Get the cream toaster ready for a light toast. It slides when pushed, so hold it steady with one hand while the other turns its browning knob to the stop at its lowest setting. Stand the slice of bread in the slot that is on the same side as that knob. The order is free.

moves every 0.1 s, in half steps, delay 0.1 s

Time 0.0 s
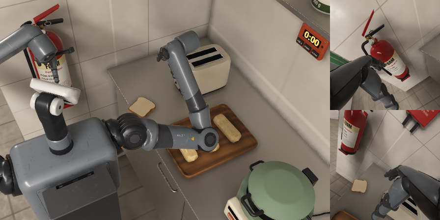C549 R514745517499600500453500588096t517487622i529606624m506607625r482607621e548762439 L400741502500600500547500412096t517513622i529394623m506393625r482393621e338708431

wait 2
Rr501490501
Rr504458495
Rr505437468
Rr503450449
Rr501478455
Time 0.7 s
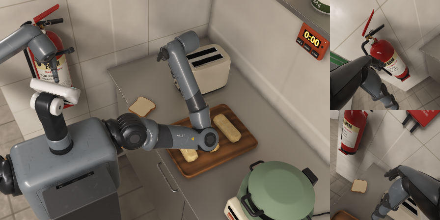C549 R514745517499600500453500588096t517487622i529606624m506607625r486562613e548762439 L400741502500600500547500412096t517513622i529394623m506393625r482393621e338708431

hold
Rr500500492 L500500500
R500500500
R492508508496494500500t500506502i499494501m500494500e506488500
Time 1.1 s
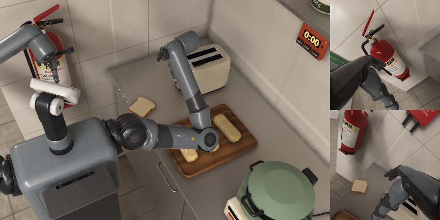C549 R515745517499600500453500588096t517487622i529606624m506607625r487540568e548762439 L400741502500600500547500412096t517513622i529394623m506393625r482393621e338708431

R479520523490482502500t500511502i499489501m500488500e512468504
R467532539484470504500t500512501i499489500m500488500e511456522
R459544553480462505500t500512500i499488500m500488500
R452550559478458505500t500510500i499488500m500488500
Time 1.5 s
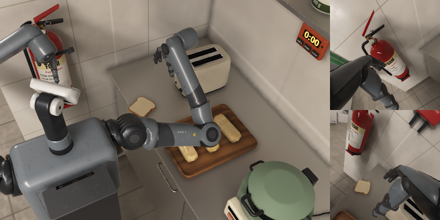C549 R510749521499600492442506582082t517497624i528595625m506596625r487540567e550756441 L400740502500600500547500412096t517513622i529394623m506393625r482393621e338708431

R448550561478456505500t500512500i499487500m500488500
R448550559478456505500t500513500i499488500m500488500
R451546555478458507500t500511500i500495500m500493500
R455548551480460507500t500503500i500496500m500495500
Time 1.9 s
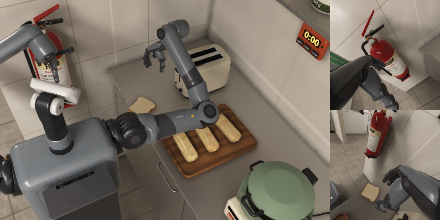C549 R500760533501597474419516557053t517512624i527579625m506581625r487540567e547744456 L400741502500600500547500412096t517513622i529394623m506393625r482393621e338708431

R459552551484462506500t500502500m500496500e450488581
R463558545490466506500m500498500e444522577
R465566535496470506500t501511498i500494499m500494498r500500498
R473572519502476506500t500501500i500499500m500499500r500501500
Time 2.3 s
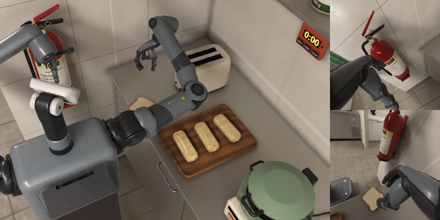C549 R491772542507592462406519529043t517516624i526576625m506576625r487540567e537741474 L400741502500600500547500412096t517513622i529394623m506393625r482393621e338708431

R484576506510480506500t500499500r500500501
R492582494520486507500m500502501r500500501
R500592482526494507500
R507596474530498507500
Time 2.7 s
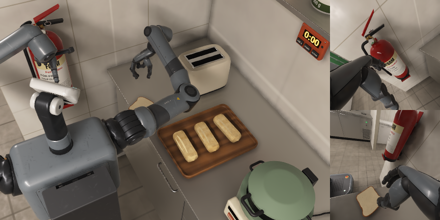C549 R487789545508595469402513515040t517519624i526574625m506574625r487540567e533749475 L400741502500600500547500412096t517513622i529394623m506393625r482393621e338708431

R511602470534500509500e538546421
R513594470532502509500
R511578474528502507500
R506552484520500503500
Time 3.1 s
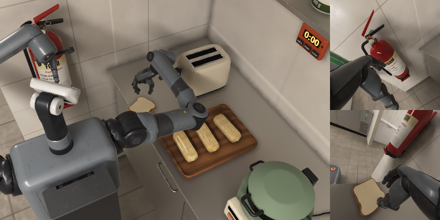C549 R489811540502600491401503517040t517518624i526575625m506575625r487540567e541758460 L400741502500600500547500412096t517513622i529394623m506393625r482393621e338708431

R502524492
R500506498502500500500
hold
hold
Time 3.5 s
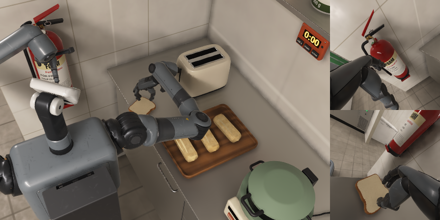C549 R490818538500600500401500517040t517518624i526575625m506575625r487540567e543762454 L400741502500600500547500412096t517513622i529394623m506393625r482393621e338707431

R500516498500502500500
R502534494
R504542494500502500500
R504538496500502500500
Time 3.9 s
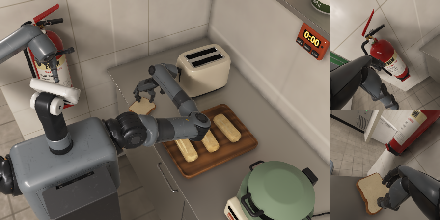C549 R490821537500600500402500518040t517518624i526575625m506575625r487540567e542763453 L400741502500600500547500412096t517513622i529394623m506393625r482393621e338707431

R502530498
R496518500500502500500
R474510497500510500500
R454504497500516500500
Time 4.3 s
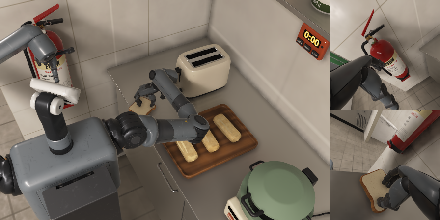C549 R490828537500600500402500519040t517518624i526575625m506575625r487540567e541766452 L400741502500600500547500412096t517513622i529394623m506393625r482393621e338707431

R450502497500518500500i500501500m500501500
R456500497500514500500t499501500
R474500497500508500500
hold
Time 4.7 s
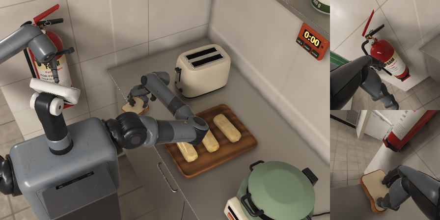C549 R480828536500600500405500531041t517518624i526574624m506575624r487540567e541767452 L400741502500600500547500412096t517513622i529394623m506393625r482393621e338707431

R500502500t500501500m500501500
hold
R500498500
R500486500t501501500
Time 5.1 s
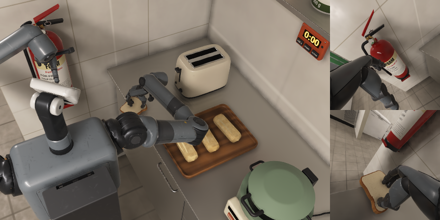C549 R479828536500600500405500532040t516519624i526575624m506575624r487540567e541767452 L400741502500600500547500412096t517513622i529394623m506393625r482393621e338707431

R498474500500498498500
R486470492502494488500t501500500
R472474481505488476500
R461484471507482466500t500499500
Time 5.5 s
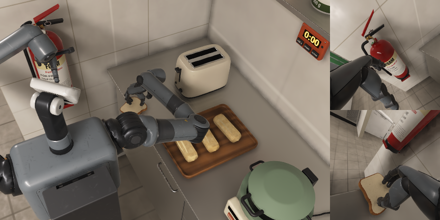C549 R478823535506600501404505529040t517519624i526575625m506576624r487540567e542765452 L400741502500600500547500412096t517513622i529394623m506393625r482393621e338707431

R451492467509478458500
R449498467509476456500
R451500467509476456500
R453500465509476454500
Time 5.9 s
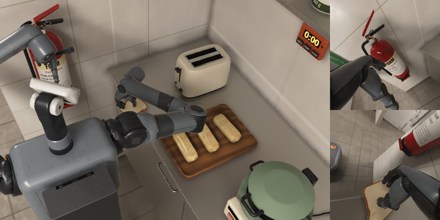C549 R469821528535593512407533514041t517518624i526575625m506576624r487540567e540760460 L400741502500600500547500412096t517513622i529394623m506393625r482393621e338707431

R453498465509476454500
R453500467507478456500
R457502467507476458500
R467508473509474458500
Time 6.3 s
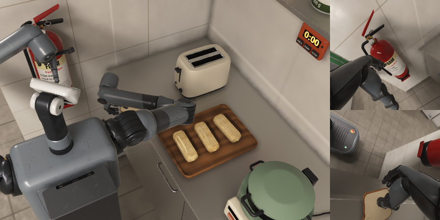C549 R460821521561575527422562502041t517518624i526575625m506576624r487540567e531762471 L400741502500600500547500412096t517513622i529394623m506393625r482393621e338707431

R481514479509474458500
R496520488509472458500
R506526492509470460500
R508530494509470460500
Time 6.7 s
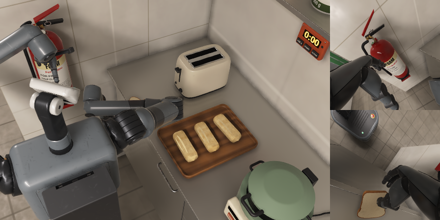C549 R457824517573550547446584494041t517518624i526575625m506576624r487540567e520767478 L400741502500600500547500412096t517513622i529394623m506393625r482393621e338707431

R510528494509470460500
R510528494509470460500
R510528494509470460500
R514526498509474464500
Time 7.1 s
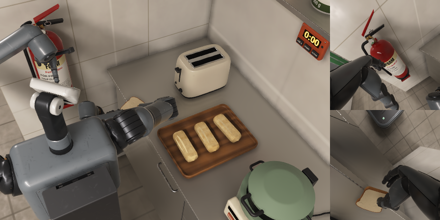C549 R459829517571524566475596492041t517518624i526575625m506576624r487540567e514769481 L400741502500600500547500412096t517513622i529394623m506393625r482393621e338707431

R516524504507478470500
R522514515505486480500
R527506525
R531500533500498498500
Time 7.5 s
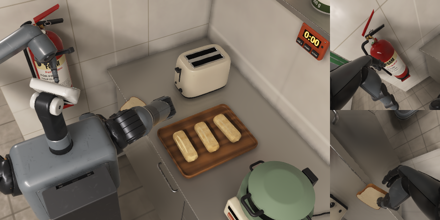C549 R463832520564507577495600495041t517518624i526575625m506576624r487540567e511771481 L400741502500600500547500412096t517513622i529394623m506393625r482393621e338707431

R531500535
R525500529
R519500521
R510498512
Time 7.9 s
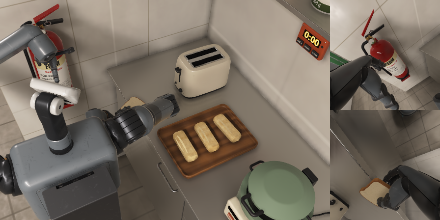C549 R469832527564507577496600495041t517518624i526575625m506576624r487540567e514767482 L400741502500600500547500412096t517513622i529394623m506393625r482393621e338707431

hold
hold
R502500500i500499500
Rt500503500i500498500m500498500
Rt500508500i499492500m500492500
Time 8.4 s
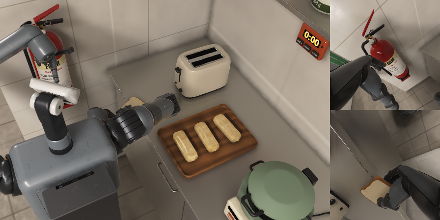C549 R470832528564507577495600494041t517518624i526575625m506576624r487540567e515766482 L400741502500600500547500412096t517513622i529394623m506393625r482393621e338707431

Rt500512500i499489500m500488500
Rt500511500i499488500m500488500
Rt500510500i499488500m500489500
Rt500506498i500496499m500497499r500500499
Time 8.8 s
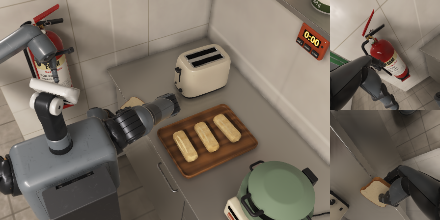C549 R469832527564507577495600494017t517530624i525565625m506563625r487540567e515766482 L400741502500600500547500412096t517513622i529394623m506393625r482393621e338707431

Rt502518494i499490497m500492496r500500497
Rt503528488i499485494m500486493
R502498502500500502500t503527488i499484495m500486494r500500497
R502488502492500510500i499487495r500500497
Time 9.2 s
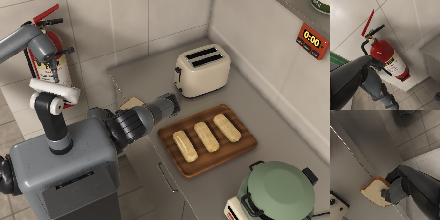C549 R470832528564507577495600494000t518543620i524558623m506554621r487540564e515766482 L400741502500600500547500412096t517513622i529394623m506393625r482393621e338707431

R504474504479500519500t503520490r500500497
R508460506471500529500t502518492i499488496m500492497r500500497
R510452506465500535500t502515493i499489496m500493497r500500497
R508450506461498539500t501512495i499490497m500494498
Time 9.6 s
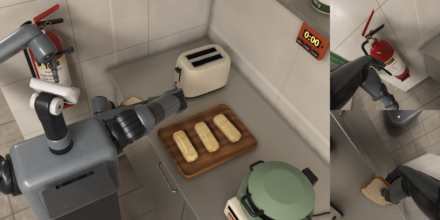C549 R471827528561530573479595478000t518543621i524558624m506554622r487540560e522759481 L400741502500600500547500412096t517513622i529394623m506393625r482393621e338707431

R508452508461498541500t501509497i499492498m500495499r500501498
R512454512461500539500t500506498i499494498m500497499r500501498
R516458514461500539500t500504499i500495498m500498499
R518458518461502541500t500502500i500496499m500499500r500501499
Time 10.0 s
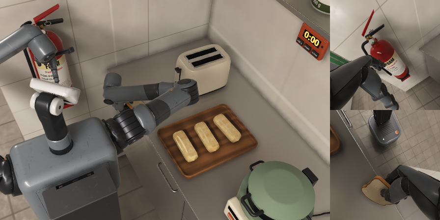C549 R473818530547565559455575452000t518542621i524557624m506554623r487541557e532742478 L400741502500600500547500412096t517513622i529394623m506393625r482393621e338708431

R521454521463504539500t500501500i500498499m500500501
R533442523477516533500t500500501i500499500r500501501
R547428527489532528500t500499500r500500502
R559416530497542524500r500499503
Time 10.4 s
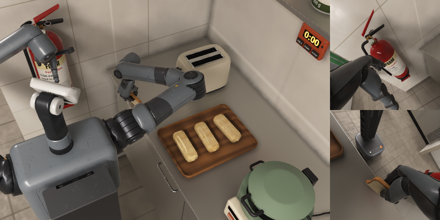C549 R478808534531586540434549444000t517539623i524557624m506555624r487542557e537728474 L400741502500600500547500412096t517513622i529394623m506393625r482393621e338707431

R565410530501548520500r500499504
R567406532504552518500m500501500r500499504
R567408532504550518500t500500501
R567410532504550518500r500500502
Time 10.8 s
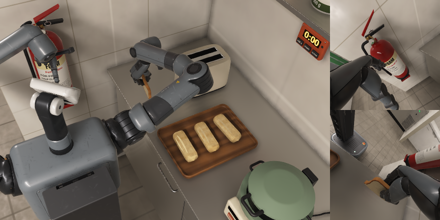C549 R492788541530591530411538473001t517538623i524556624m506555624r487541562e539709465 L400741502500600500547500412096t517513622i529394623m506393625r482393621e338707431

R567410534504550516500r500500502e495454464
R571412534504550516500m500499500
R573420534504550518500
R579434536502550518500r500500501
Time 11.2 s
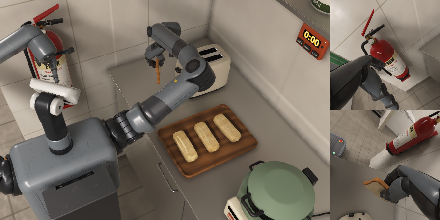C549 R507769549527594522404526510002t517538624i524556624m506556624r487541564e538698456 L400741502500600500547500412096t517513622i529394623m506393625r482393621e338708431

R583444538502552516500
R589458540502552516500
R595468545502550516500
R601480547502550516500
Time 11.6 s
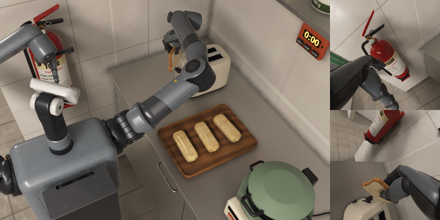C549 R526758558521597513412513547002t517538624i524556624m506555625r487541565e538697455 L400741502500600500547500412096t517513622i529394623m506393625r482393621e338708431

R607490547502552516500
R607494547500552514500
R603494547500550514500
R587498538502542512500
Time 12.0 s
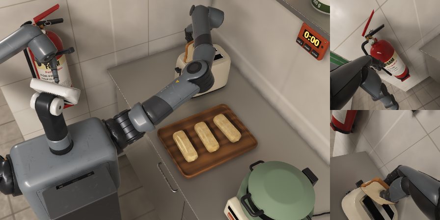C549 R549755568513599506436504577002t517538624i524556624m506555625r487541565e539705462 L400741502500600500547500412096t517513622i529394623m506393625r482393621e338708431

R567500530502532508500
R543498521500522504500
R524498511500512502500
R510498504
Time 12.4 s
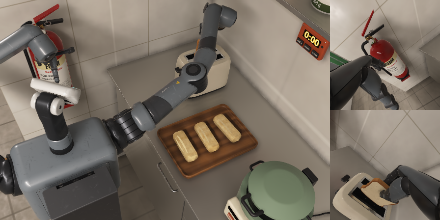C549 R561755574507600503454500589002t517538624i524556624m506555625r487541565e537716471 L400741502500600500547500412096t517513622i529394623m506393625r482393621e338708431

Rr500499501
hold
hold
R500500500500502500500
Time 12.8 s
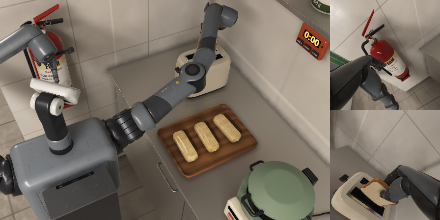C549 R562755574507600503455500589002t517538624i524556624m506555625r487540566e536717473 L400741502500600500547500412096t517513622i529394623m506393625r482393621e338708431

hold
hold
hold
R502504498500498500500
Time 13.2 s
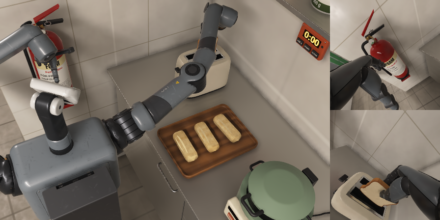C549 R562756575507600503455500590002t517538624i524556624m506555625r487540566e536717472 L400741502500600500547500412096t517513622i529394623m506393625r482393621e338708431

R502512498500496500500
R504520496500496500500
R506524496500496500500
R504532496500496500500
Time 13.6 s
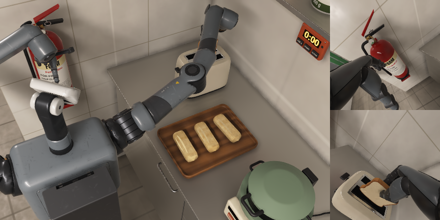C549 R563759574507600503453500588002t517538624i524556624m506555625r487540566e536718473 L400741502500600500547500412096t517513622i529394623m506393625r482393621e338708431

R500542498
R498548500
R498548500
R498548500
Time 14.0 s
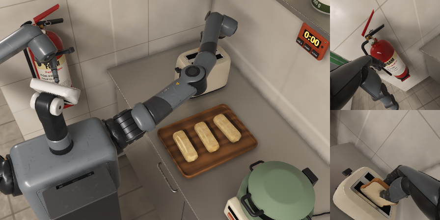C549 R563768574507600504452500588002t517537624i524556624m506555625r487540566e537720472 L400741502500600500547500412096t517513622i529394623m506393625r482393621e338708431

R500546500
R500538500
R500528500
R500514500
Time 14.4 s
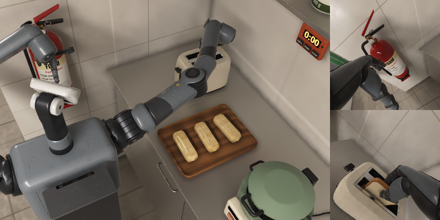C549 R563778574507600503452500588002t517537624i524556624m506555625r487540566e538723472 L400741502500600500547500412096t517513622i529394623m506393625r482393621e338708431

hold
hold
hold
hold
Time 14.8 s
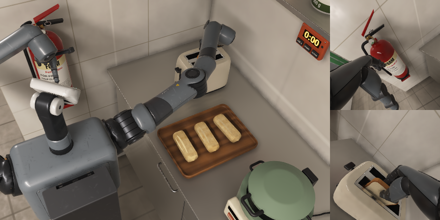C549 R563779574507600503452500588002t517537624i524556624m506555625r487540566e538724472 L400741502500600500547500412096t517513622i529394623m506393625r482393621e338708431

hold
hold
Rt500498500i500502501m500502500
Rt500491500i501509501m500510501
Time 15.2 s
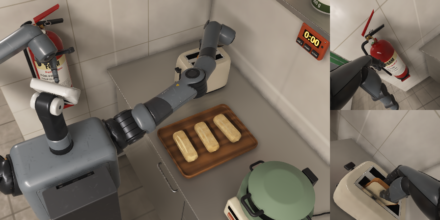C549 R563779574507600503452500588002t517537624i524556624m506555625r487540566e538724472 L400741502500600500547500412096t517513622i529394623m506393625r482393621e338708431

Rt500486500i501514500m500515500r500500501
Rt500487500i501513500m500513500
hold
Ri500503500m500503500
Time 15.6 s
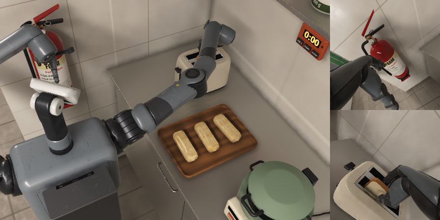C549 R563779574507600504452500588030t517524624i526570625m506570625r487540567e538724472 L400741502500600500547500412096t517513622i529394623m506393625r482393621e338708431

hold
hold
hold
hold
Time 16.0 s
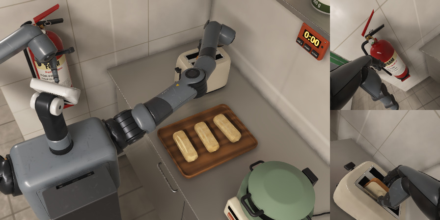C549 R563779574507600504452500588034t517522624i526572625m506572625r487540567e538724472 L400741502500600500547500412096t517513622i529394623m506393625r482393621e338708431

hold
R498498500
R498476498
R500452498
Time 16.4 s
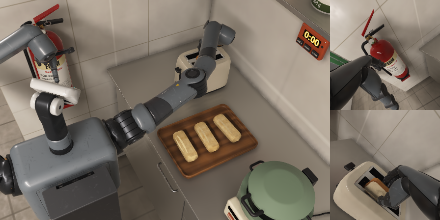C549 R563778574507600503452500588034t517522624i526572625m506572625r487540567e538724472 L400741502500600500547500412096t517513622i529394623m506393625r482393621e338708431

R500442498
R500446498
R500466498
R500488500
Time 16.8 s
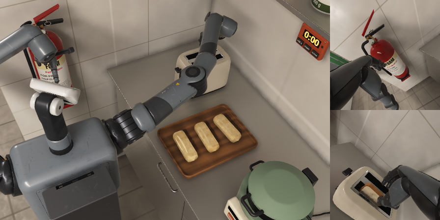C549 R563767574507600504452500588034t517522624i526572625m506572625r487540567e537720472 L400741502500600500547500412096t517513622i529394623m506393625r482393621e338708431

hold
hold
hold
Rt509504500i501508500m500503501
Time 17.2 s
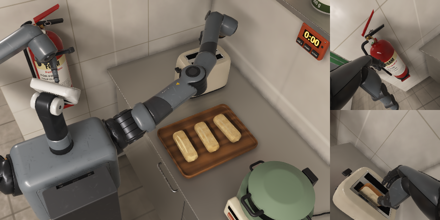C549 R563766574507600503452500588034t517522624i526572625m506572625r487540567e537720472 L400741502500600500547500412096t517513622i529394623m506393625r482393621e338708431

Rt536521495i503526499m500516503r500500512
Rt550541481i505549488m500550498r499518542
Rt541557464i506555477m500566485r495566549
Rt506561457i505542474m500557476r492595520
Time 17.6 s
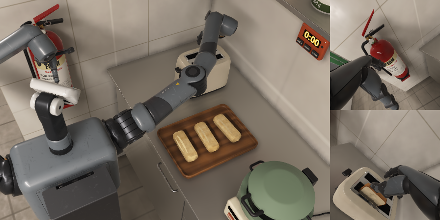C549 R563766574507600504452500588043t563550614i530611620m506607628r487546598e537720472 L400741502500600500547500412096t517513622i529394623m506393625r482393621e338708431

Rt488542469i502519484m500526483r492584486
Rt489518486i501505495m500511489r496537483
Rt493506497i499495505m500502497r499510492
Rt500501500i497476513m500488508r501493504
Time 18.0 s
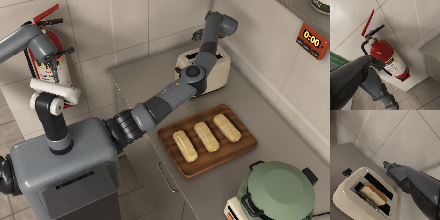C549 R563766574507600504452500588028t562600576i533639600m506649605r479639602e537720472 L400741502500600500547500412096t517513622i529394623m506393625r482393621e338708431

Rt503497502i495455510m500461515r503474512
Rt505495503i496453500m500448509r504453508
Rt504496501i497468492m500454496r504453498
Rt502498501r503470493
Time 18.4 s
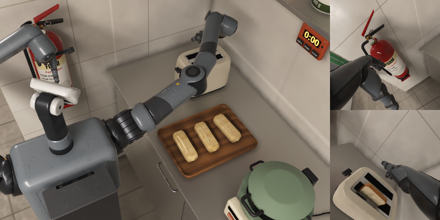C549 R563766574507600503452500588000t566597578i528589609m506602619r482600614e537720472 L400741502500600500547500412096t517513622i529394623m506393625r482393621e338708431

Rt501499501
Rm500497498r500495498
Rt500499501
R502502502502510502500
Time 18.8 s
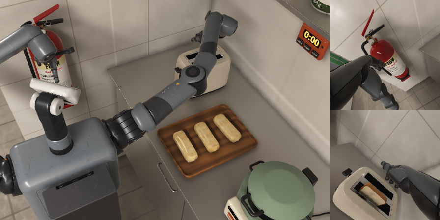C549 R563766574507600504452500588000t567596579i527581605m506585611r484580606e537720472 L400741502500600500547500412096t517513622i529394623m506393625r482393621e338708431

R506504508504524504500
R510508510506538506500
R512508512506546508500
R514510514506550508500
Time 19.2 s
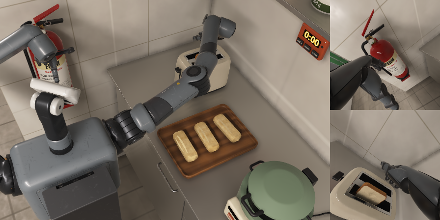C549 R565768576504600505472496596000t567595580i527581605m506585611r484579606e539717469 L400741502500600500547500412096t517513622i529394623m506393625r482393621e338708431

R514510516508550508500
R516514514508550508500
R520514515508552506500
R528518515512552506500
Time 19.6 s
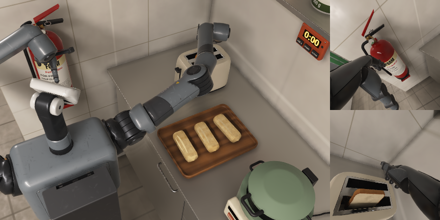C549 R568770579500600509510491599000t567595580i527581605m506585611r484579606e540714466 L400741502500600500547500412096t517513622i529394623m506393625r482393621e338708431

R538524517516550506500
R550534517518548506500
R558542518520548505500
R566548518522548503500
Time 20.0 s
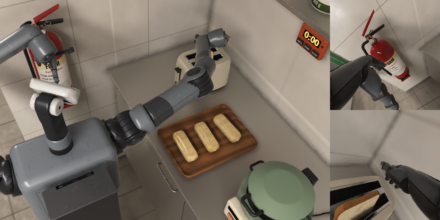C549 R577776583500598520546482587000t567595580i527581605m506585611r484579606e540716466 L400741502500600500547500412096t517513622i529394623m506393625r482393621e338708431

R568548518524546503500
R562544514522542503500
R550534511516534500500
R530520507510520498500
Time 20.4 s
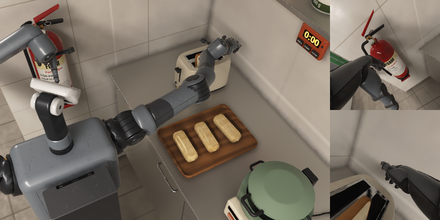C549 R590785587506594534571472565000t567595580i527581605m506585611r484579606e540729470 L400741502500600500547500412096t517513622i529394623m506393625r482393621e338708431

R512508502504508498500
hold
hold
hold
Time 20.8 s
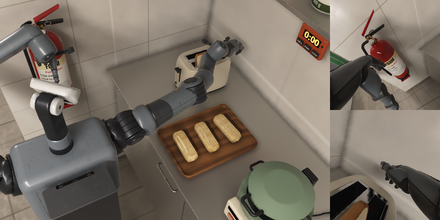C549 R592787588509593536575470559000t567595580i527581605m506585611r484579606e538734472 L400741502500600500547500412096t517513622i529394623m506393625r482393621e338708431

hold
R500514502
R500528504
R498540506e486524514
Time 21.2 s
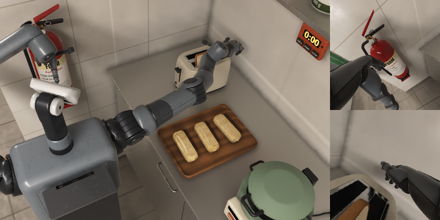C549 R592789588509593536574470560000t567595580i527581605m506585611r484579606e538735472 L400741502500600500547500412096t517513622i529394623m506393625r482393621e338708431

R494542506
R484526500
R470510489
R458498481
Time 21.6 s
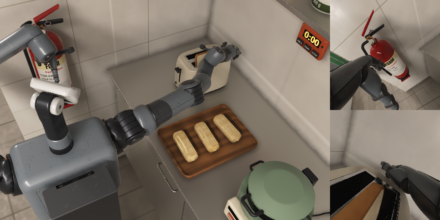C549 R590796589509593536574470560000t567595580i527581605m506585611r484579606e536739474 L400741503500600500547500412096t517513622i529394623m506393625r482393621e338708431

R449498479
R441500478
R431500480i499491498
R424498482i499489498r500499499
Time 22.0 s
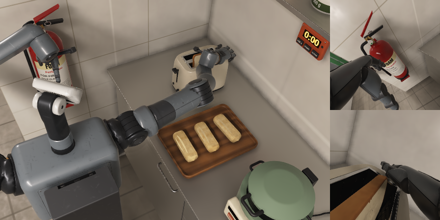C549 R582796584509593536575470558000t567595580i528589606m506586611r484580606e542731467 L402741503500600500547500412096t517513622i529394623m506393625r482393621e338708432

R422498482i499487497
R429498480i499487497
R433498478i499487497
R435498476i499487497
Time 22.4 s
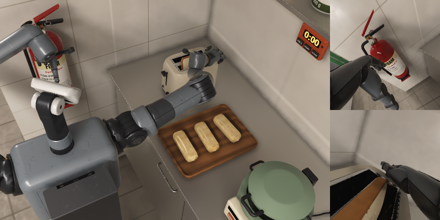C549 R569796580509593536575470558000t567595580i528585605m506585611r484579605e543723465 L400741502500600500547500412096t517513622i529394623m506393625r482393621e338708431

R435500474i499488496
R435498474i499488496
R433500474i499488496
R433500476i499487496
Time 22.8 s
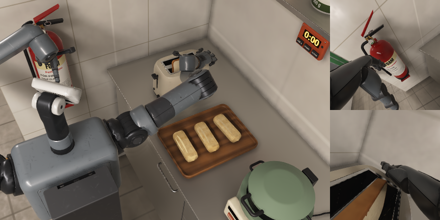C549 R558796575509593536576470558000t567595580i527583605m506585611r484579605e542716463 L401741502500600500547500412096t517513622i529394623m506393625r482393621e338708431

R433498476
R431502476500496500500
R437500478
R464496491
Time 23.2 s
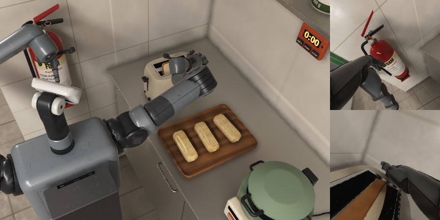C549 R547796570509593537576470558000t567595580i527581604m506585611r484579605e541712462 L401741502500600500547500412096t517513622i529394623m506393625r482393621e338708431

R496484504i499489497
R506458506
R502434502i500495499
R498432500i500502501
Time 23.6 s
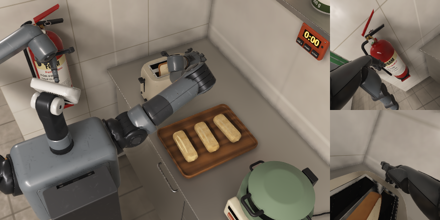C549 R545790570508593537575470559000t567595580i526571601m506585611r484579605e540708462 L400741502500600500547500412096t517513622i529394623m506393625r482393621e338708431

R502446496i501509503
R504472498i501509503
hold
Ri500503500
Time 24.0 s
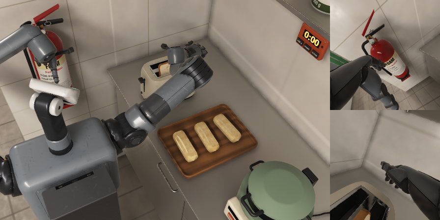C549 R545781570508593536575470559000t567595580i527579605m506585611r484579605e536699460 L400741502500600500547500412096t517513622i529394623m506393625r482393621e338708431

R500500500
R494494500502500496500
R468468501506502486500
R440444502513506476500
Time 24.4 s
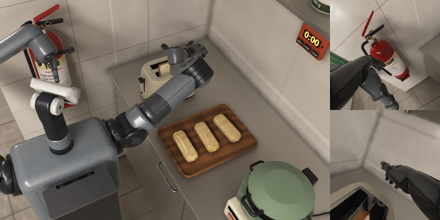C549 R545780570511592537574468558000t567595580i527581604m506585611r484579605e537699460 L400741502500600500547500412096t517513622i529394623m506393625r482393621e338708431

R428432504517508472500
R428434504517508470500
R430432504517506470500
R438438504515506472500
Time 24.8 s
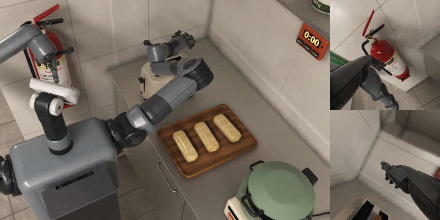C549 R530765571531582547568446549000t567595580i527581604m506585611r484579605e538702461 L400741502500600500547500412096t517513622i529394623m506393625r482393621e338708431

R462460501508506482500
hold
hold
R500500500
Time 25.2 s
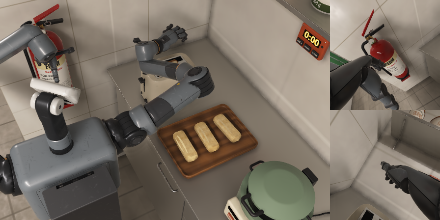C549 R524758571540576551563437544000t567595580i527581604m506585611r484579605e541715465 L400741502500600500547500412096t517513622i529394623m506393625r482393621e338708431

hold
Ri500500501
R500500500t507491506i500502507m500496499r500499500
Rt512465523i501510516m500481493r501489497
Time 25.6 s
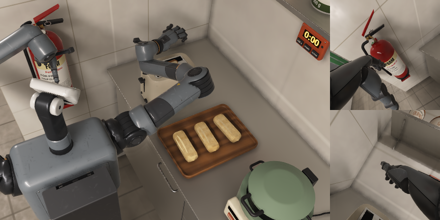C549 R524758571540576551563437544000t567595580i527581605m506585611r484579605e541715465 L400741502500600500547500412096t517513622i529394623m506393625r482393621e338708431

Rt496434538i501518517m500470483r502473485
Rt459414537i501519510m500468473r503466474
Rt442426520i501511503m500478473r502476470
Rt458457504i500504500m500490483
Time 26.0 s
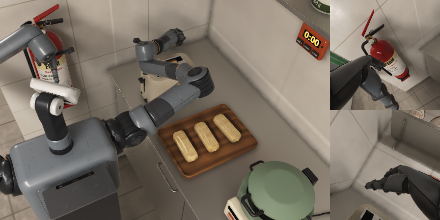C549 R524758571540576551563437544042t553518624i529603624m506550588r487547585e541715465 L400741502500600500547500412096t517513622i529394623m506393625r482393621e338708431

Rt482480496i500501500
Rt491492497m500499497r500499495
Rr500499496
Rr500499497 Lt507496501i500497499m500499500
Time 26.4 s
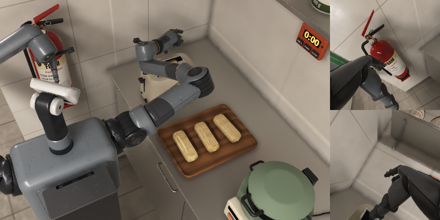C549 R524758571540576551563437544071t520488622i529606624m506544576r487541569e541715465 L400741502500600500547500412096t517513622i529394623m506393625r482393621e338708431

Lt537474501i501488494m500491498r500496499
Lt558444488i503473483m500475493r499487495
Lt550419467i504469477m500467487r497473485
Lt510413454i503477481m500471484r497470480
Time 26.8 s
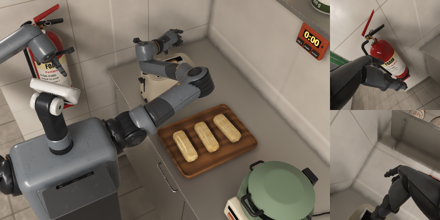C549 R524758571540576551563437544072t517487622i529606624m506544575r487540567e541715465 L400741502500600500547500412083t568475618i531377615m506375621r481384618e338708431

Lt482437463m500480484
Lt476468482m500488489r499491491
Li501494493m500495495r500496495
Lt494496499m500498498
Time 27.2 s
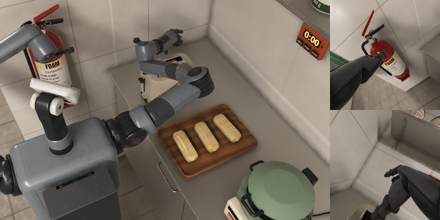C549 R524758571540576551563437544072t517487622i529606624m506544575r487540567e541715465 L400741502500600500547500412027t562399575i533363603m506348602r478358599e338708431

hold
R492500494502498496500t499512502i499491501
R475500479506496486500t499517502i498486501 Lt498499500
R455500461513494476500t500517502i499486501 Lt496499500
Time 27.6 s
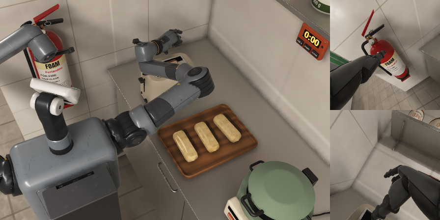C549 R523758571542574552561434544062t517493623i528599625m506544575r487540567e541715465 L400741502500600500547500412027t559397574i533360600m506347601r478356597e338708431

R437500448517492466500t500513500i499488500
R428500440517490460500t500513500i499488500e504556512 Lt501500500
R426500438519490458500t500514500i499489500e502562514 Lt502501500
R426502438519490458500t500512500i499488500e494566518
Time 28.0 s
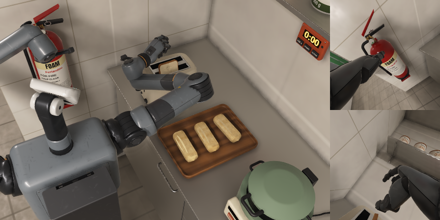C549 R509757559554555564539416538035t517512624i527582625m506544575r487540567e542723466 L400741502500600500547500412026t557397574i533360600m506347601r478356597e338708431

R426506438519492460500t500501500i500498500
R428510442517494462500t501509498i499489498m500500498r500500498 L506504500502502498500
R433518446515498464500t500499500i500496500m500500499r500499500e484600508 L520514501506508492500
R441530450515504468500t500502500r500500501e478632491 L542530505510516486500
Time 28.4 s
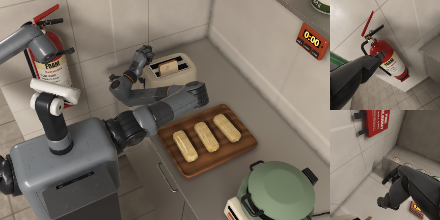C549 R494757546562528573511404527020t517522623i526572624m506544574r487540566e540737470 L401741502501600501546500411027t558397574i533360600m506347601r478356597e338708431

R453548455513512474500t500508499i499492499r500500499e465644479 L568546508517526476500
R461560461511520478500t500499500i500500501m500500501r500501500e451638475 L586558510523532471500i500500499
R465574465508528484500t500499500i500502500e433636466 L590564510525534469500
R471584471508532488500r500500501e419628458 L590564512525536471500i500500499
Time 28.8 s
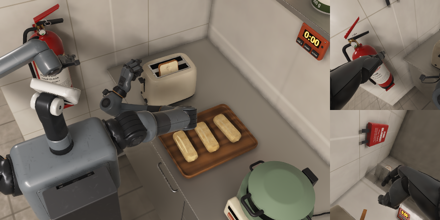C549 R484767536573509568496402518016t517524623i525568625m506544575r487540566e533766467 L417752505519597513528507404026t558397574i533361601m506347601r478356597e336717432

R475590475506532490500e413612450 L592562514523536475500i501496495
R479592477500530492500e415592450 L596562517521538481500
R484588482494522494500e431562458 L598558519520538491500
R490582488490512494500e451542463 L599556521520538501500
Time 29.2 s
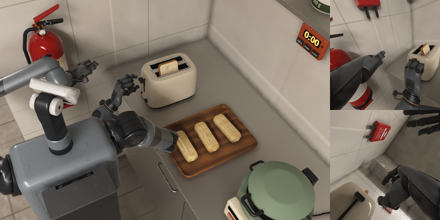C549 R479786530587502549493402516019t517522623i526571625m506544575r487540567e515790456 L438765509538590519502520402026t558397574i533361601m506347601r478356597e339731435

R496576494484500496500e467532455 L601554523520538509500
R502572500478492497500e483526446 L601552525518538514500
R506568506472482497500e500518440 L603550525517540520500
R510564510466476499500e518508442 L603550527519540523500
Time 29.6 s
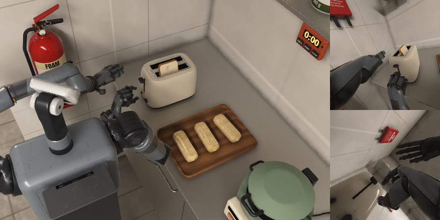C549 R478803529587505550489405529019t517522623i526571625m506544575r487540567e507798446 L460777515536591520471531409026t558397574i533360601m506347601r478356597e352737443

R512562512464472499500e533496455 L603550527519540525500
R512558512466474499500 L595546525517536522500
R510550510470478499500 L581540520516530518500e596492509
R506534508478482499500 L556528515512522512500e576490504
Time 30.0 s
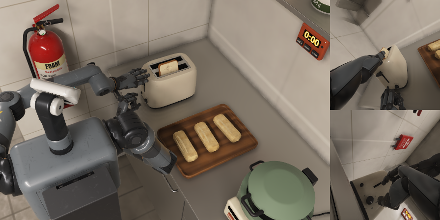C549 R480817532576518562480415550019t517522623i526571625m506544575r487540567e512798437 L481788520526594522441533426026t558397574i533360601m506347601r478356597e375736450

R500516504 L524510511e538494501
R498502500 L502500506502502500500
L496500502
hold
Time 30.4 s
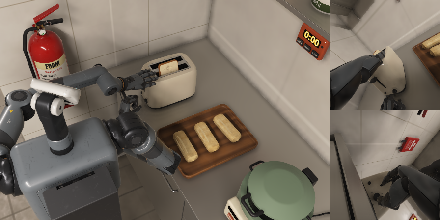C549 R480820533573522565477419554019t517522623i526571625m506544575r487540567e516797435 L486790522523594523435533432027t558397574i533360601m506347601r478356597e385735450

hold
hold
L502500500
R502498500
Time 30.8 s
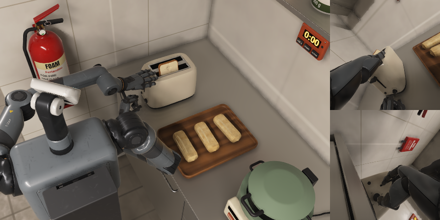C549 R480820533573522565477419554019t517522623i526571625m506544575r487540567e516797435 L486790522524594523435533432027t558397574i533360600m506347601r478356597e385735450

hold
R500500500
hold
R500500500
R510506506 L500512498e504496500
R522516513 L498526498e508492500
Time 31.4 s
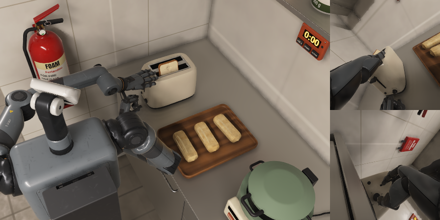C549 R481820533573522565477419554019t517522623i526571625m506544575r487540567e516797435 L486790522524594523435533432027t558397574i533360600m506347601r478356597e385735450

R528518515 L500530500
R528514515 L500528500
R524506513 L498524500
R522500511 L498518500
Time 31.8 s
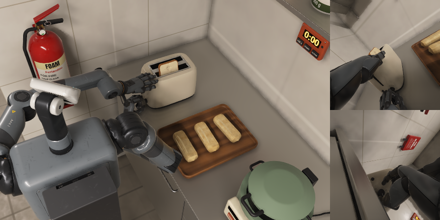C549 R486824536573522565477419554019t517522623i526571625m506544575r487540567e517796436 L486796522524594523435533432027t558397574i533360600m506347601r478356597e387735450

R514500506 L498512500
hold
Lr500501501
Lm500503504
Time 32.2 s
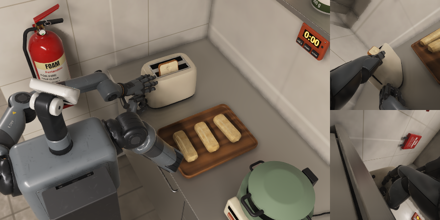C549 R488824537573522565477419554020t517522623i526571625m506544575r487540567e519795437 L486798522524594524435534432028t558397574i533360600m506345598r478355596e387737450

Rt500501500i500499500 L500504500r500501502
Rt500506500i500494500 Lm500504505
Rt500511500i499489500 Lm500505506
Rt500507500i499491500 Lr500501501
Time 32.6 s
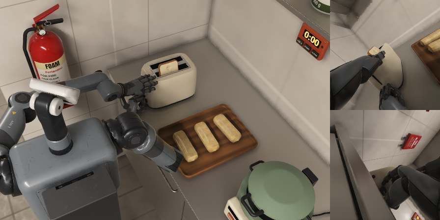C549 R488824537573522565477419554015t517525623i525568625m506544575r487540567e519795437 L486798522525594524435535432028t558397574i533360600m506345599r478355597e387737450

Ri500497499m500500499r500500499 Lm500505506r500500499
Rt501506498i500495497m500500497r500500497 Lm500505506r500500499
Rt501511497i499490496 Lr500501501
R502500502490498496500m500500497r500500497 Lr500502502
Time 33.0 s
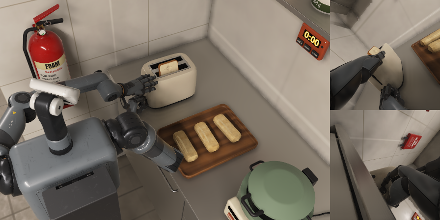C549 R489824537573522565477419554008t517530623i525564624m506544573r487540565e519795437 L486798522525594525435535432028t558397574i533360600m506345599r478355596e387737450

R500498502480498491500t501510497i499490497m500500497r500500497 Lr500502503
R500498504468500485500t501511497m500500497r500500497 Lm500506506
R500498504460502481500i499490497m500500497r500500497
R500498504457500479500t502511497m500500497r500500497 Lm500506507r500501501
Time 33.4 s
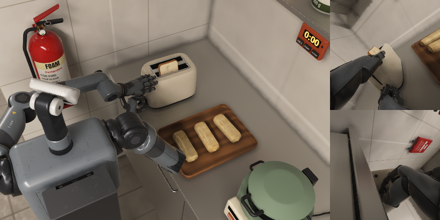C549 R488824538575527561470432567007t516530623i525563624m506544569r487540561e521794435 L486798522525594525435535432027t558397574i533360600m506346600r478356598e387737450

R500498506457500479500 Li500497496m500506507
R500498506457500479500m500500497r500501498 Lm500507507
R500498506456500481500e504498506
R500500506456500481500m500500497r500501498 Lm500507507
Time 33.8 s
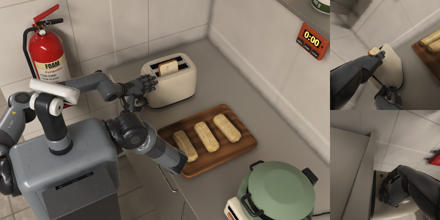C549 R488823538580532551461463584007t516530623i525563624m506544566r487541558e523793434 L486798522525594525435535432027t558397574i533360600m506346600r478356598e387737450

R500500506457500479500 Lm500507508
R500500506455500479500
R500500506455502479500
R500502506457502479500 Lr500499500
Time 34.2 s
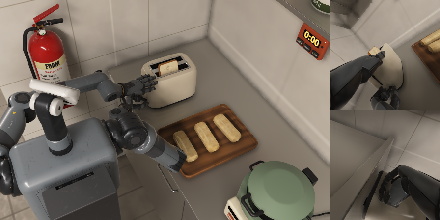C549 R488823538585533541457499590007t517530623i525563624m506544564r487542557e522793436 L486798522525594525435535432027t558397574i533360600m506346601r478356598e387737450

R500502506455500479500 Lm500508508
R500502506454500481500
R500504506457502479500
R500504506457502479500 Lr500501501
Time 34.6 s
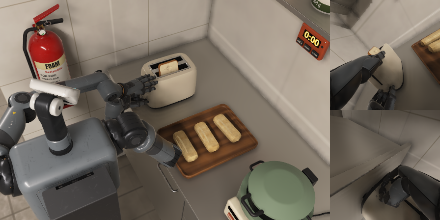C549 R488823539590530531460535585008t517529623i525562624m506544564r487542557e517795442 L486798522525594525435535432027t558397574i533360600m506347601r478355597e387737450

R500504506455502479500e475498547 Lm500508508r500500499
R500504506455502479500 Lr500499499
R500504506457502479500 Li500500499m500508509r500500499
R500504504462502483500
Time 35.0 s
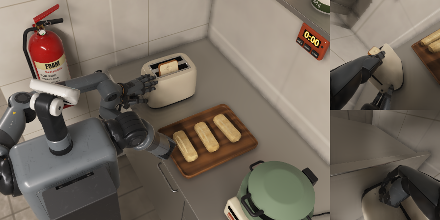C549 R488824539595522522469567568008t516529623i525562624m506544564r487542557e511795452 L486798522525594525435535432027t558397574i533360600m506347601r478355596e387737450

R500504504468502485500 Li500500499r500501501
R500502502480502491500t501513496i499493498m500501500r500501500 Li501496495
hold
hold
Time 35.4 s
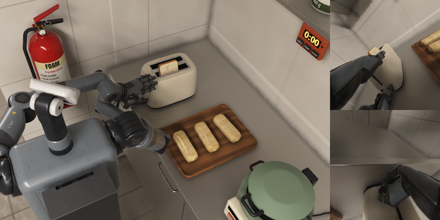C549 R487824539597517518476581554008t518529623i525562624m506545563r486542556e506794458 L486798522525594525435535432026t558397574i533362602m506347601r478356597e387737450

Rt500511497i500493498
Rt500504499i500497499
R500500502500500498500t500499500i500501500
Rt500499500 Lm500508508
Rt500498500i500502500
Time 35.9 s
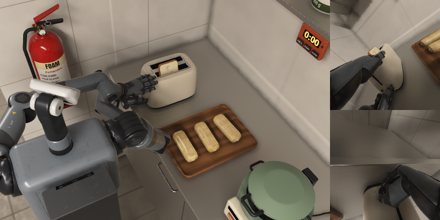C549 R487824539597516518477581554010t518528623i525563624m506545564r486543557e506794458 L486798522525594525435535432027t558397574i533361601m506347601r478356597e387737450

Rt500498500i500502500
Lm500508508
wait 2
Ri500501500
R498500500i500502500 L498504498
R488496496 L498484498m500509509
R474492489t500499500m500499502r500499502 L496458496
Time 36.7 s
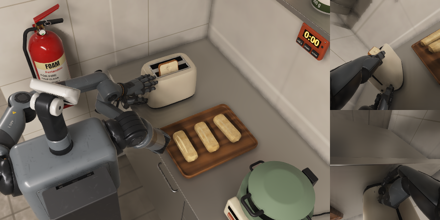C549 R487823539597516517477581554014t518526623i525566624m506545564r486543557e506794458 L486797522525594525435535432026t558397574i533360601m506348602r478356597e387736450

R472482495i500501501m500499506r500499505 L484438486
R476470509t499499500i500501501m500498507r500499505 L471428471m500496497
R483460522t499499500i500501501m500499507r500499506 L459426459m500493493
R489456530i500501500m500500505r500499505 L455428455m500493493
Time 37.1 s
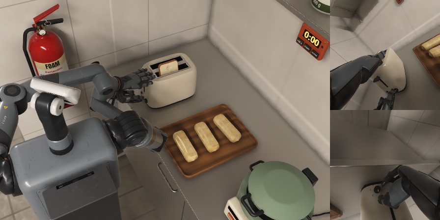C549 R482818540597516518477581554014t517525623i525568625m506543570r487541561e503794460 L482784518524594524435534432024t558397574i533360601m506352607r478356597e380727451

R493460528i500501500r500499504 L461438459
R495468522m500501502 L469450467
R500482514r500500501 L481472479
hold
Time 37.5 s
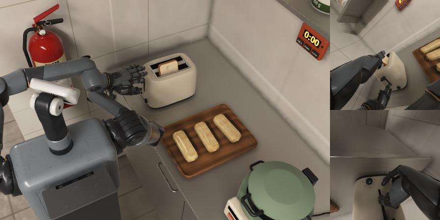C549 R480811545597516517477581554016t517524623i525568625m506544574r487540566e500792465 L474772510524594524435534432027t558397574i533360600m506347602r478356597e368716448

L500498498
R500500500
L500500500
hold
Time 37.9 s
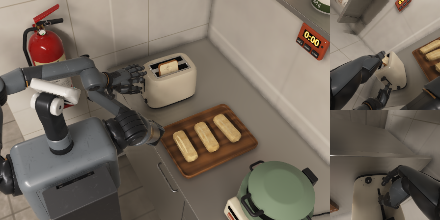C549 R480810546597516517477581554016t517524623i525568625m506544575r487540566e499791466 L474771510524594523435533432027t558397574i533360600m506347602r478356597e367715448

R498500498 L498500498
R496500498
L498500500
hold
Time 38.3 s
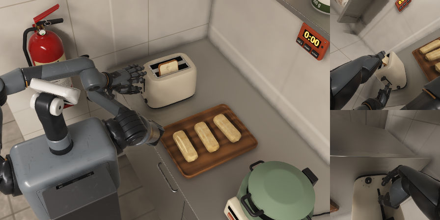C549 R480810546597516517477581554016t517524623i525568625m506544575r487540566e499791466 L474771510524594523435533432027t558397574i533360600m506347602r478356597e367715448

hold
R508500504
R518500508
R528500513
R534500515
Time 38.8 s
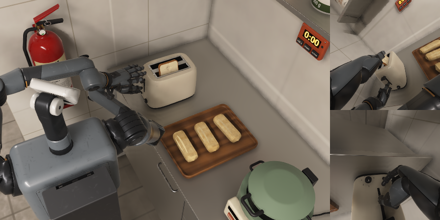C549 R481810547597516517477581554016t517524623i525568625m506544575r487540566e500791466 L474771510524594523435533432027t558397574i533360600m506347602r478356597e367715448

R542500517
R556498519500500500500 Li500497496
R569498524
R575502524i500504502
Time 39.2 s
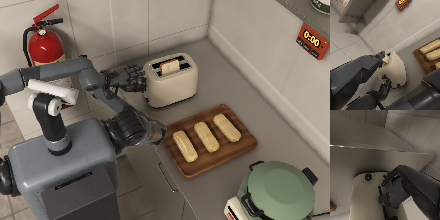C549 R487810550597517518476581554014t517524623i525566624m506544575r487540566e504790466 L472771509524594524435534432027t558397574i533360600m506347602r478356597e366715447

R581504524
R577504524t500503500i500503501
R575502524t501507499i500498500m500500498r500500498
R573502524t500505499i500499500m500500497r500500497
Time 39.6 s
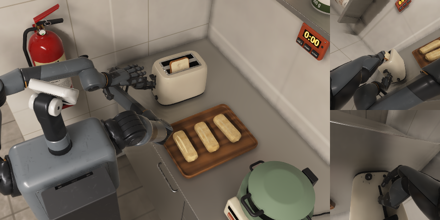C549 R499810555597517518475581554013t517524623i525564624m506544575r487540566e509788465 L473771509524594523435533432027t558397574i533360600m506347602r478356597e367716448

R571504526t500502500i500502501m500500497r500500497
R571504526t499498501m500500497r500500497
R573504526i501506502
R571504526t499497501m500500499r500501500
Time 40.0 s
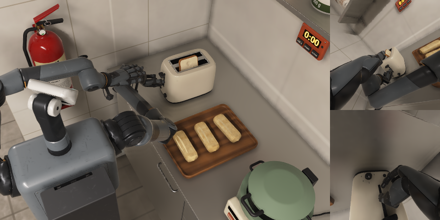C549 R510810559597517518476581554007t518529623i525560623m506544571r487540563e513786465 L473771509524594524435534432027t558397574i533360600m506347602r478356597e367715448

R573504526i501506502m500500501r500500501
R569504524500500500500t499498500r500500502
R552504513t499498500m500500502
R524504501
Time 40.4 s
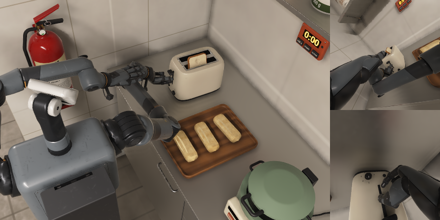C549 R521810564597516518476581554010t518527623i525562623m506544571r487541563e516783466 L473771509524594523435534432027t558397574i533360600m506347602r478356597e367715448

R476504481m500500502r500500501
R437504464i501506501
R423500462t499498500i500503500m500500503r500500503
R431498470t500499500m500500502
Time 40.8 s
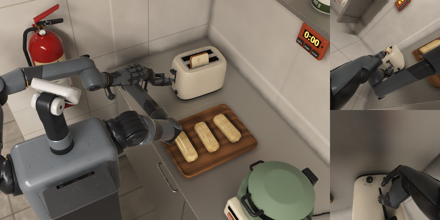C549 R517811560597517517476581554014t517525623i525567625m506544573r487541565e516785464 L475771510524594523435533432027t558397574i533360600m506347602r478356597e367715448

R458498483
R484500496
hold
hold
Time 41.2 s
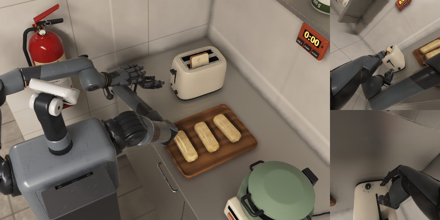C549 R507810556597516518476581554016t517524623i525569625m506544575r487541567e513787464 L473771510524594523435533432027t558397574i533360600m506347602r478356597e366715448

hold
R504498498
R482500488t500493500i501506500
R443500472t500488500i501512500
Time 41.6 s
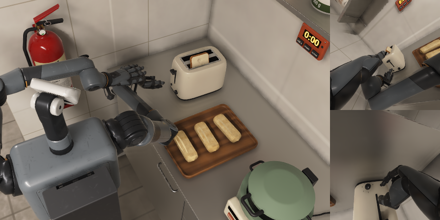C549 R508810556597516518476581554016t517524623i525569625m506544575r487541567e513787464 L473771510524594523435533432027t558397574i533360600m506347602r478356597e367715448

R413500462t500488500i501511500 Li500500499
R405500459
R427500466 Li500500499
R464498483 Li501496495
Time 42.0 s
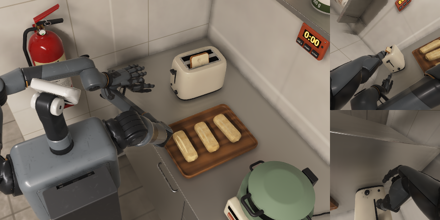C549 R492811548597517518476581554034t517512623i527580625m506544575r487541567e507790464 L474771510524594523435533432026t558397574i533362602m506347602r478356597e367715448

R494500496
hold
L500500500
hold
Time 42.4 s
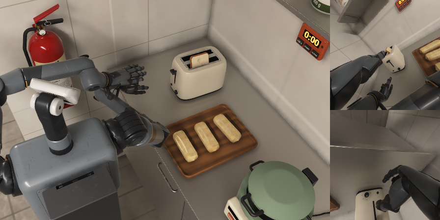C549 R488810546597516518476581554035t517511623i527581625m506544575r487541567e504791464 L474771510524594523435533432027t558397574i533361601m506347602r478356597e367715448

hold
hold
hold
L502500500
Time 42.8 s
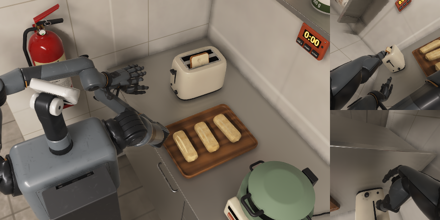C549 R488810546597516518477581554035t517511623i527581625m506544575r487541567e504791464 L473771510524594523435533432027t558397574i533361601m506347602r478356597e367715448

hold
hold
hold
R500500500
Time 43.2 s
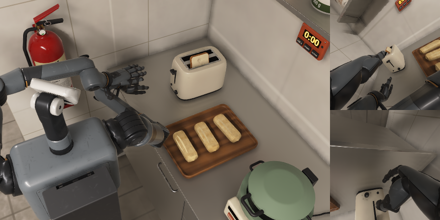C549 R488810546597516518476581554035t517511623i527581625m506544575r487541567e504791464 L474771510524594523435533432027t558397574i533360601m506347602r478356597e367715448

hold
hold
hold
hold
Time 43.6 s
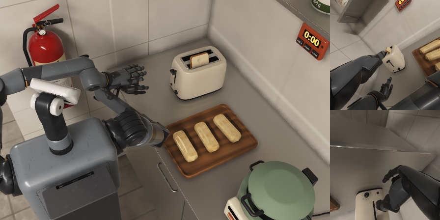C549 R488810546597516518476581554035t517511623i527581625m506544575r487541567e504791464 L474771510524594523435533432027t558397574i533360601m506347602r478356597e367715448

hold
hold
hold
hold
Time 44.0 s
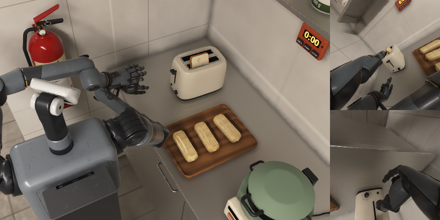C549 R488810546597516518476581554035t517511623i527581625m506544575r487541567e504791464 L474771510524594523435533432027t558397574i533360601m506347602r478356597e367715448

done
